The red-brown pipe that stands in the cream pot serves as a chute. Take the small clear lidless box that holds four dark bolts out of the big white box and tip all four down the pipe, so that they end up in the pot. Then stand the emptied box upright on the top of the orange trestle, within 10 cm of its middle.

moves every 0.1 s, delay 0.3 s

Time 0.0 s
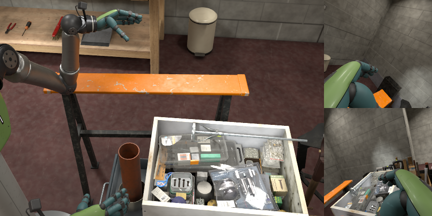C546 R461712372523547585594468492096t515488623i521606624m504606625r487607622l472604602e358744316 L473675527589535472464519409096t515512623i521394624m504394625r487393622l472396602e397746525

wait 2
Li501500500r500511501l500502501
Li502500500m501500500r500542494l502524507
Li502500500m502500500r502563467l506554496
Lr503549448l507560468
Lr502521458l505537455
Ll501510466
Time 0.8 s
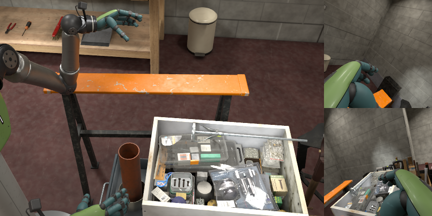C546 R461712372523547585594468492096t515488623i521606624m504606625r487607622l472604602e358744316 L473675527589535472464519409096t515512623i523395624m505394625r487425619l473413608e397746525

hold
Li500502501r500499495l500499494
L501500497501501500500t500494501i500508501m500506500
L503499492502502500500t500489501m500512500l501499498
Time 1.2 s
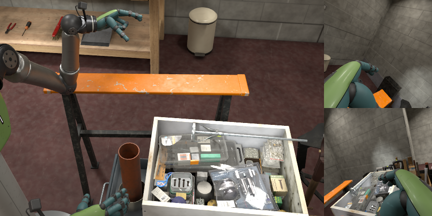C546 R461712372523547585594468492096t515488623i521606624m504606625r487607622l472604602e358744316 L473675527589535472464519409096t515512623i523394624m506394625r490460570l478462564e397746525

L506498483505505499500t500492501
L510496473507508499500t500494500i501504500m500505500
L514496462510511499500t500495501
L518498452514514498500t500487501i500507501m500505500r500500498l500500498
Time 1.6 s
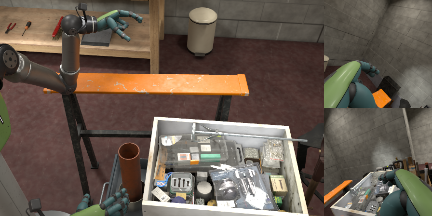C546 R461712372523547585594468492096t515488623i521606624m504606625r487607622l472604602e358744316 L474675525589536471462522410086t515504624i523402625m506403625r490459566l479461560e397746525

L519504450517517498500t500497500i500501500m500502500r500501500l500501500e500495507
L518510454518519497500t500504499m501500500r500500501l500500501e494496510
L516517459519520497500t500507499r500500501l500500501
L515521461519520497500
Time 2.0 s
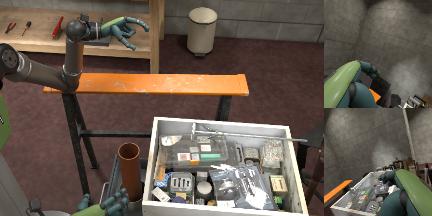C546 R461712372523547585594468492096t515488623i521606624m504606625r487607622l472604602e358744316 L481674507583540462447538424071t515494625i524408626m506408625r490460565l479461559e400744526

L514522464519520498500m500499500
L514524465519520498500
L513525467518520497500
L513526466519520497500
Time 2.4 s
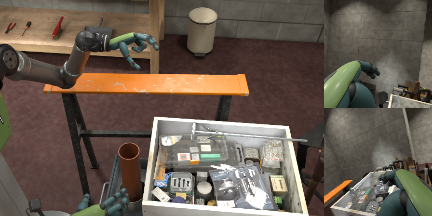C546 R461712372523547585594468492096t515488623i521606624m504606625r487607622l472604602e358744316 L488682488572551453431557456079t515500624i524406626m507407625r490460566l479461560e396742531

L513526468519520498500
L513527469519520498500
L512528469519520497500
L512528469519520497500
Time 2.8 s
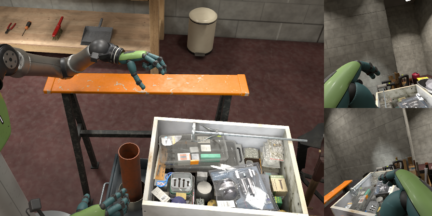C546 R461712372523547585594468492096t515488623i521606624m504606625r487607622l472604602e358744316 L493693473559563450425566496079t515500624i524406626m507406625r490460566l479461560e396736538

L512528469519520497500
L512528469519519498500
L512529469519519498500
L512530468519520497500
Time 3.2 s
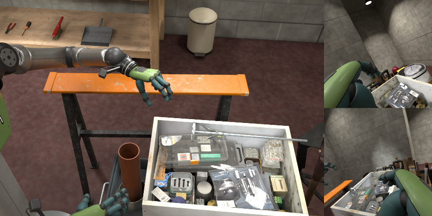C546 R461712372523547585594468492096t515488623i521606624m504606625r487607622l472604602e358744316 L499706460547576455432564537079t515500624i524406626m507406625r490460566l479461560e403724544

L512530469519520497500
L512532468519520497500
L511533469519519497500
L510535469519519497500
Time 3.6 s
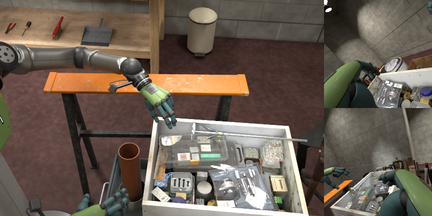C546 R461712372523547585594468492096t515488623i521606624m504606625r487607622l472604602e358744316 L504719447538586467450549571079t515500624i524406626m507406625r490460566l479461560e416719537

L510538471519519498500
L509542473518518498500
L507541477516516498500
L505536482513513498500
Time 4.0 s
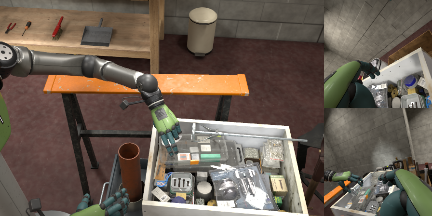C546 R461712372523547585594468492096t515488623i521606624m504606625r487607622l472604602e358744316 L509734434533593482476526593079t515500624i524406626m507406625r490460566l479461560e428719522

L504529487510510498500
L503519492506506498500
L501509496503503499500
L500503499
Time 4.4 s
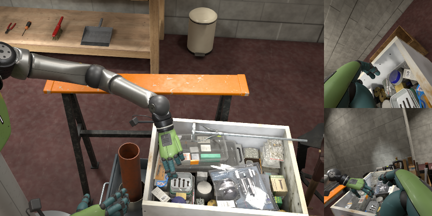C546 R461712372523547585594468492096t515488623i521606624m504606625r487607622l472604602e358744316 L512752425532595497498504600079t515500624i524406626m507406625r490460566l479461560e436718506

hold
hold
L501500500
L503503501500500501500
L506507502500500502500
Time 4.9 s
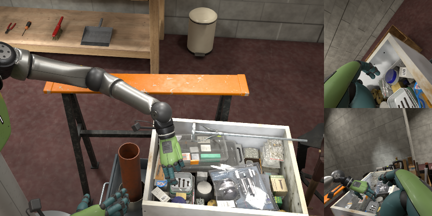C546 R461712372523547585594468492096t515488623i521606624m504606625r487607622l472604602e358744316 L512755424533594499503500600079t515500624i524406626m507406625r490460566l479461560e437718502

L512514504500499503500
L516520505500499504500
L515525506500499504500
L512527506
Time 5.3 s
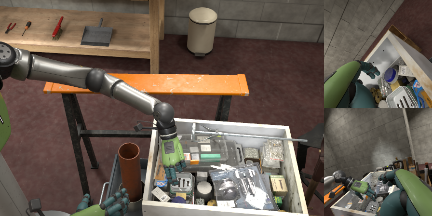C546 R461712372523547585594468492096t515488623i521606624m504606625r487607622l472604602e358744316 L514757424531595499502500600079t515500624i524406626m507406625r490460566l479461560e438718501

L507527505500500501500
L504525504
L502522502
L501518502
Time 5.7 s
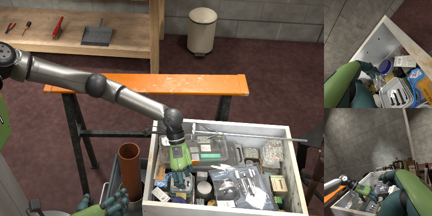C546 R461712372523547585594468492096t515488623i521606624m504606625r487607622l472604602e358744316 L520769427526597499501500600079t515500624i524406626m507406625r490460566l479461560e439719494

L500514501
L500510501
L500506501
hold
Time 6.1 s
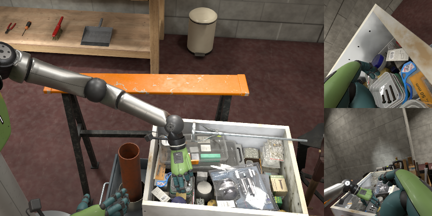C546 R461712372523547585594468492096t515488623i521606624m504606625r487607622l472604602e358744316 L521777428525597499502500600078t515500624i524406626m507406625r490460566l479461560e438721490

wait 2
Lt500495500i500504500m500505500
hold
Lt500495500i500504500m500505500
Lt500495500i500504500m500505500
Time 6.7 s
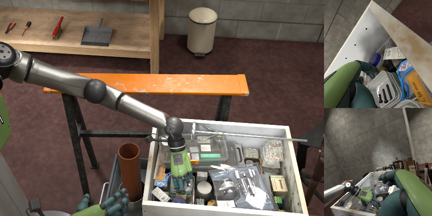C546 R461712372523547585594468492096t515488623i521606624m504606625r487607622l472604602e358744316 L521780428526597499502500600078t515499624i524406626m507406625r490460566l479461560e438722489

Lt500495500i500504500m500505500
Lt500496500i500504500m500505500
Lt500501500i500505500m499500500
Lt500499500i500499500
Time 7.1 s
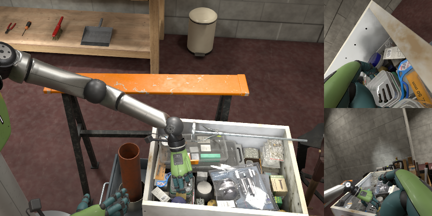C546 R461712372523547585594468492096t515488623i521606624m504606625r487607622l472604602e358744316 L521780428526597499501500600066t515493624i524411626m507412625r490460566l479461560e438722489

Lt500491500i500502500m500504499r500500499l500500499
Lt501482499i499506500m500508499r500500497l501500497
Lt501478498i499510500m500511499
Lr500500497l501499497
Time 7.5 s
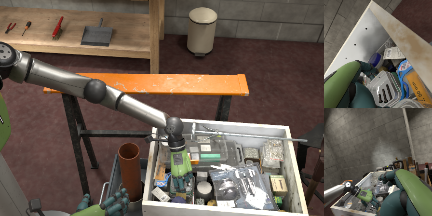C546 R461712372523547585594468492096t515488623i521606624m504606625r487607622l472604602e358744316 L521780428526597499502500600064t515493624i524414626m506414625r490460566l478461560e438722489

Li499511499m500512498r500500497
Lt501479498r500500497l501499498
L500497500r500500497l500500498
L500492500
L500484499r500499497l500500498
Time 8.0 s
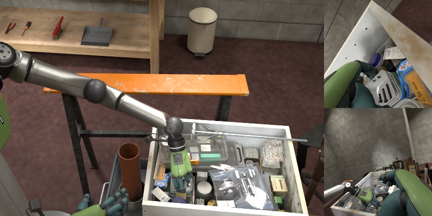C546 R461712372523547585594468492096t515488623i521606624m504606625r487607622l472604602e358744316 L521780428526597499502500600061t515491624i524415625m506415625r490460562l479460555e438722489

L500474498
L499465498500499500500
L498459499500498501500r500499498l500499499e506485513
L496455500500496503500
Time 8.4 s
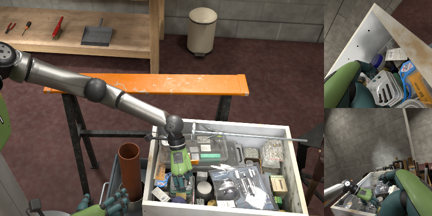C546 R461712372523547585594468492096t515488623i521606624m504606625r487607622l472604602e358744316 L521776428526597499502500600061t515491625i524415625m506415625r490460559l479460553e438722491

L494450501499494504500
L491449502499492505500r499499499l500499499
L488448503499489507500
L483456503499485509500
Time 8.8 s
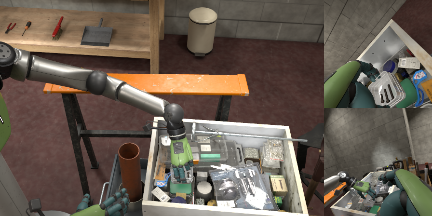C546 R461712372523547585594468492096t515488623i521606624m504606625r487607622l472604602e358744316 L520759427524597500498500600061t515491625i523415625m506415625r490458557l478459552e440716496

L478466503499481512500
L475477504499480513500
L473486503498479513500
L473493503498479513500e494500517
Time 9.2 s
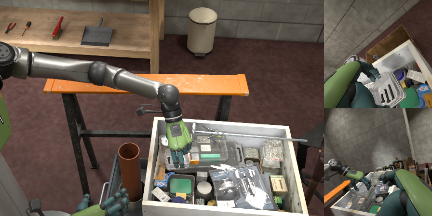C546 R461712372523547585594468492096t515488623i521606624m504606625r487607622l472604602e358744316 L512736429513599502477501597061t515491625i523415625m506415625r490458556l478458551e441709504

L473497503498479513500
L475499503499480513500
L477500503499482511500
L483500503499486508500
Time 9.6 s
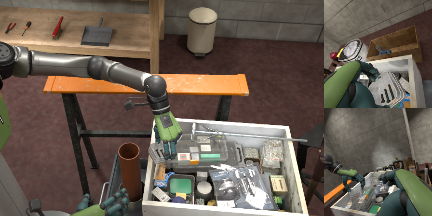C546 R461712372523547585594468492096t515488623i521606624m504606625r487607622l472604602e358744316 L501730430496600500452498587061t515491625i523415625m506415625r490458556l478458551e439709509

L489500502499490506500
L494500501499495504500
hold
hold
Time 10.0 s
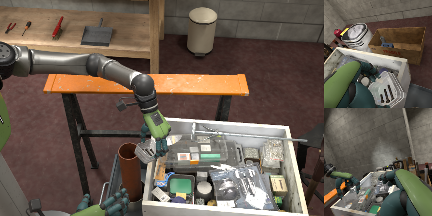C546 R461712372523547585594468492096t515488623i521606624m504606625r487607622l472604602e358744316 L491730431481598495431491572061t515491625i523415625m506415625r490458556l478458551e436711515

hold
L497500500500498502500
L494500502499495504500
L490501504498491507500
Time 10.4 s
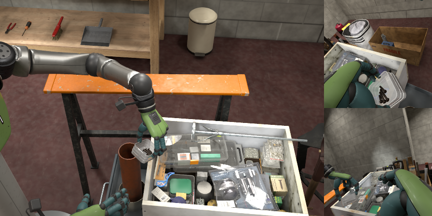C546 R461712372523547585594468492096t515488623i521606624m504606625r487607622l472604602e358744316 L490730431478597493428489569061t515491625i523415625m506415625r490458556l478458551e436711515

L485501506497488510500t500478497i500509499r500499500
L480500507496485513500
L478501508496482515500
L477501509495481516500
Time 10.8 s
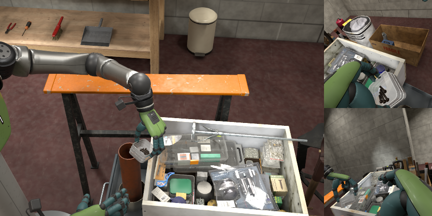C546 R461712372523547585594468492096t515488623i521606624m504606625r487607622l472604602e358744316 L486730432472595488423485562061t515491625i523415625m506415625r490458556l478458551e434712518

L477502509495482516500
L477503509494482516500
L481503510493484517500
L487505511490488517500
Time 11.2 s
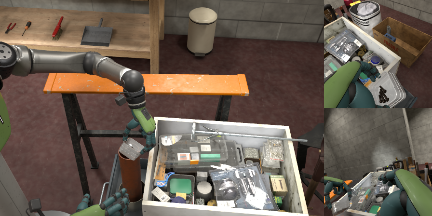C546 R461712372523547585594468492096t515488623i521606624m504606625r487607622l472604602e358744316 L477730434459587474414473544061t515491624i524415625m506415625r490457556l478458551e430714523

L494507511488492516500
L501510511485495515500
L506510510483498514500
L507511509483500513500t502478497i500510500m499511498
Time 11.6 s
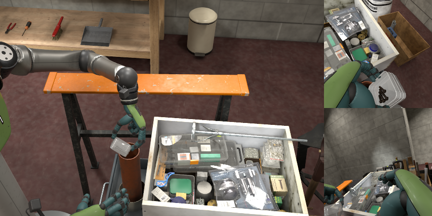C546 R461712372523547585594468492096t515488623i521606624m504606625r487607622l472604602e358744316 L468731437448571453415456528061t515491624i524415625m506415625r490457556l478458551e423718530

L507510508484500512500
L506509508485500511500
L505507507486500511500
L505506506487500510500
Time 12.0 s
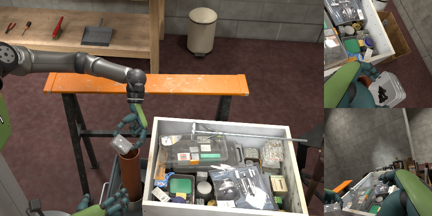C546 R461712372523547585594468492096t515488623i521606624m504606625r487607622l472604602e358744316 L469735441437545437424446537061t515491624i524415625m506415625r490457556l478458551e416724533

L504506505488500509500
L504504505489500508500
L504504505489500508500
L504504504489500508500
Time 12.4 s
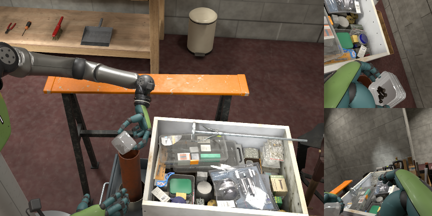C546 R461712372523547585594468492096t515488623i521606624m504606625r487607622l472604602e358744316 L471737444432520429433444549061t515491624i524415625m506415625r490457556l478458551e413730531

L503504504490500508500
L503503504490500508500
L503504504490500508500
L503504503490500508500
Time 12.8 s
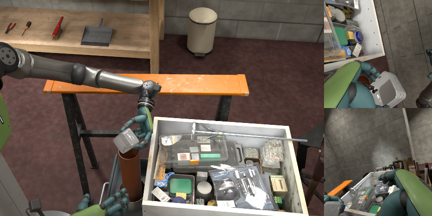C546 R461712372523547585594468492096t515488623i521606624m504606625r487607622l472604602e358744316 L473738446431499428440446559061t515491624i524415625m506415625r490457556l478458551e412734527

L502503504490500507500
L502503503492500506500
L501502502495500504500
L501500501497500502500
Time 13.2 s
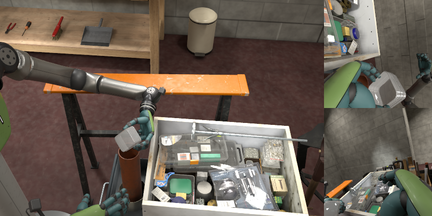C546 R461712372523547585594468492096t515488623i521606624m504606625r487607622l472604602e358744316 L474739448432480429446449567061t515491624i524415625m506415625r490457556l478458551e411738523

hold
L500500500
hold
hold
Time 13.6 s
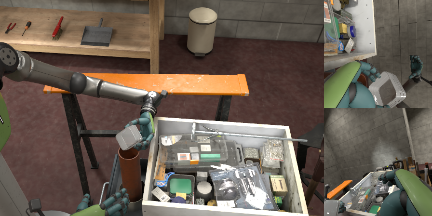C546 R461712372523547585594468492096t515488623i521606624m504606625r487607622l472604602e358744316 L475739449434470432449452571061t515491624i524415625m506415625r490457556l478458551e411740520

L499497499502500498500
L498493498505500496500e501493510
L498486497510500493500
L497479496514500490500
L496473498517500486500
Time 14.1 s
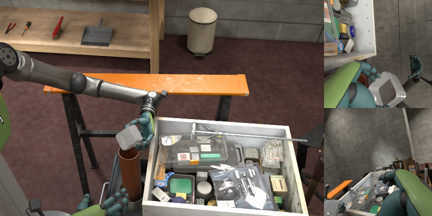C546 R461712372523547585594468492096t515488623i521606624m504606625r487607622l472604602e358744316 L474739449433471432448452571061t515491624i524415625m506415625r490457556l478458551e411740520

L497473504518502483500
L500477515517504481500
L503482526516505479500
L504487536515507478500t502479498
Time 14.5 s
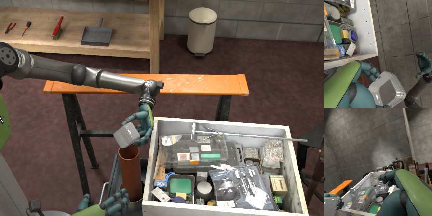C546 R461712372523547585594468492096t515488623i521606624m504606625r487607622l472604602e358744316 L473731447431495428441447561061t515491624i524415625m506415625r490457556l478458551e413733528

L505490542514509477500
L506492544513509478500
L506494546513509478500
L506495547513509477500
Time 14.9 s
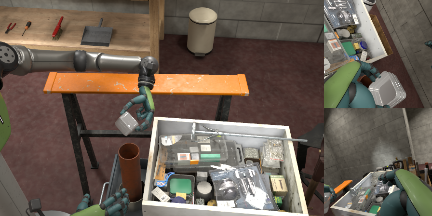C546 R461712372523547585594468492096t515488623i521606624m504606625r487607622l472604602e358744316 L474725458430534437429453552061t515491624i524415625m506415625r490457556l478458551e415721536

L506496547513509478500
L505497549513509478500
L505499549513509477500
L505500549513509477500e476478524
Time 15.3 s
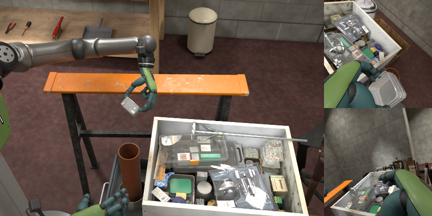C546 R461712372523547585594468492096t515488623i521606624m504606625r487607622l472604602e358744316 L476723479440567456423467554061t516491624i524415625m506415625r490457556l478458551e413712544

L505501549513508478500
L504503551513508478500
L504506553513508478500
L504509551512509478500e461442523
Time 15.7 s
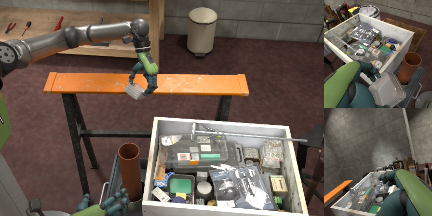C546 R461712372523547585594468492096t515488623i521606624m504606625r487607622l472604602e358744316 L479723504466592482422483560061t516491624i524415625m506415625r490457556l478458551e401701556

L505512548512508480500e466421516
L505518546511506482500e477432506
L504524545509505485500e485461501
L503528538506503489500e492487500
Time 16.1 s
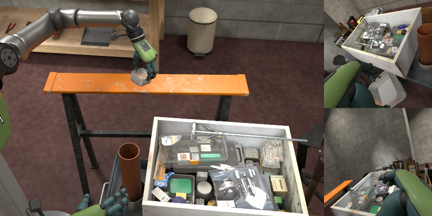C546 R461712372523547585594468492096t515488623i521606624m504606625r487607622l472604602e358744316 L482726525493600501426494567061t516491624i524415625m506415625r490457556l478458551e388686564

L503526528504502493500e498500501
L502520518502502496500
L501512510501501498500
L501505505501500499500
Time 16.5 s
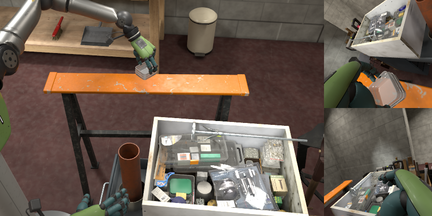C546 R461712372523547585594468492096t515488623i521606624m504606625r487607622l472604602e358744316 L484736544516598515431500572061t516491624i524415625m506415625r490457556l478458551e381667565

L500502501
hold
hold
L500503499
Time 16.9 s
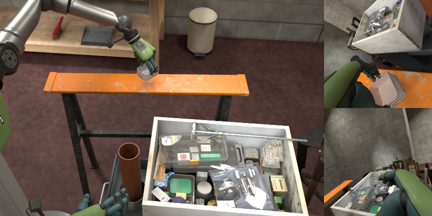C546 R461712372523547585594468492096t515488623i521606624m504606625r487607622l472604602e358744316 L485741550520597517432501573061t516491624i524415625m506415625r490457556l478458551e381669566

L500509499
L500517499
L500521499500501499500t500478498m500510499
L500519499
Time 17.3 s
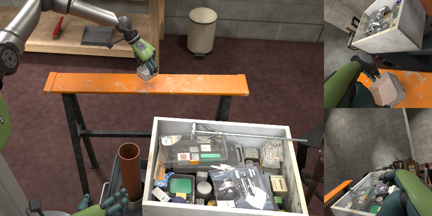C546 R461712372523547585594468492096t515488623i521606624m504606625r487607622l472604602e358744316 L485742550520596517432501573061t516491624i524415625m506415625r490457556l478458551e381669566

L500515500500500500500
L500511500
L500508500
L499504500
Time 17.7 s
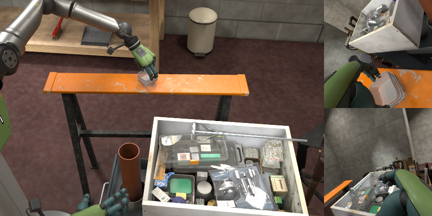C546 R461712372523547585594468492096t515488623i521606624m504606625r487607622l472604602e358744316 L485750549521596517432501574061t515491625i524415625m506415625r490457556l478458551e383673566

hold
hold
Lt501484499i499508500m499509499
Lt500495500i500503500m500503500
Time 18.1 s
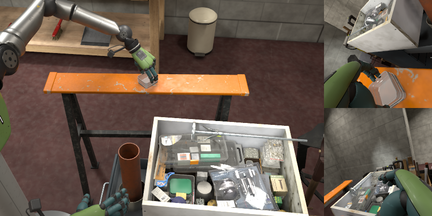C546 R461712372523547585594468492096t515488623i521606624m504606625r487607622l472604602e358744316 L485753549521596517432501573061t515491625i524415625m506415625r490457556l478458551e383675566

Lt500501500i500499500m500499500
Lt500501500i500499500
Lt500501500i500498500m500498500
Lt500502500i500498500m500498500
Lt501506500i500495500m500494500r500501501l500501501
Lt501508500i500493500m500492500r500500503
Lm500495500r500501504l501502505
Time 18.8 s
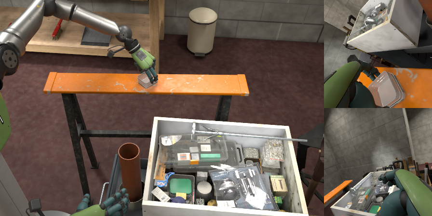C546 R461712372523547585594468492096t515488623i521606624m504606625r487607622l472604602e358744316 L485753549520596517432501574065t514493625i524413625m506412625r490457556l478458551e383675566

Lm500498500r500503505l501501503
L501499500r500502506l501501505
L501495500
L500489500r500499503l500500504
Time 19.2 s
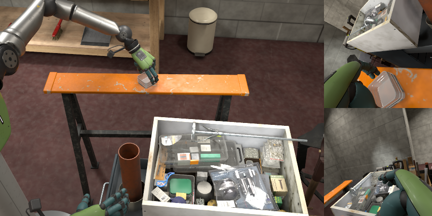C546 R461712372523547585594468492096t515488623i521606624m504606625r487607622l472604602e358744316 L485753549520596517432501574080t515501625i524406625m506405625r490459560l478460555e383675566

L500479500r500500502l500500502
L499470499
L494464494
L488461488
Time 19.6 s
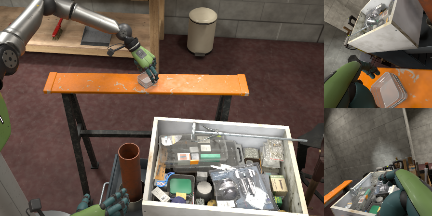C546 R461712372523547585594468492096t515488623i521606624m504606625r487607622l472604602e358744316 L485750549520596517432501574081t515501625i524406625m506405626r490459565l478461559e383674566

L480461482
L476466478
L477471478e482464493
L480478482e485472493
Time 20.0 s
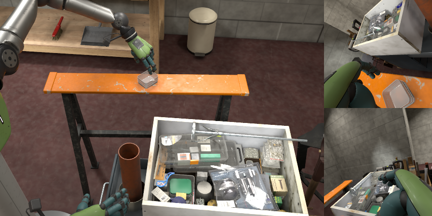C546 R461712372523547585594468492096t515488623i521606624m504606625r487607622l472604602e358744316 L480732544520596517432501573081t515501625i524406625m506405626r490460566l478461559e377659565

L486485487e489482495
L492490492
hold
L499499499
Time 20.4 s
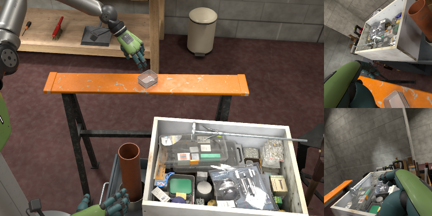C546 R461712372523547585594468492096t515488623i521606624m504606625r487607622l472604602e358744316 L472723537521596518432501574081t515501625i524406625m506405626r490460566l478461559e371648562

hold
L500500500
hold
hold
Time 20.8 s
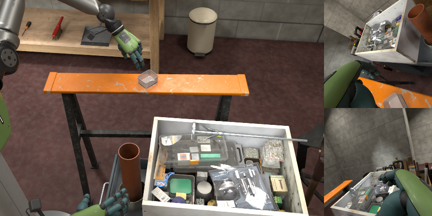C546 R461712372523547585594468492096t515488623i521606624m504606625r487607622l472604602e358744316 L470721535520596517432501573081t515501625i524406625m506405626r490460566l478461559e369645561

hold
hold
hold
hold
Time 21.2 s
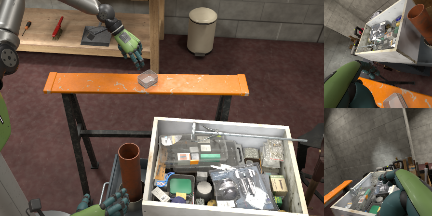C546 R461712372523547585594468492096t515488623i521606624m504606625r487607622l472604602e358744316 L470721535520596517432501574081t515501625i524406625m506405626r490460566l478461559e369645561

hold
hold
hold
hold
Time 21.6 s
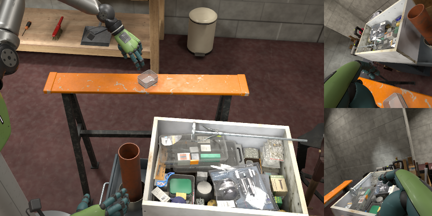C546 R461712372523547585594468492096t515488623i521606624m504606625r487607622l472604602e358744316 L470721535520596517432501574081t515501625i524406625m506405626r490460566l478461559e369645561

done
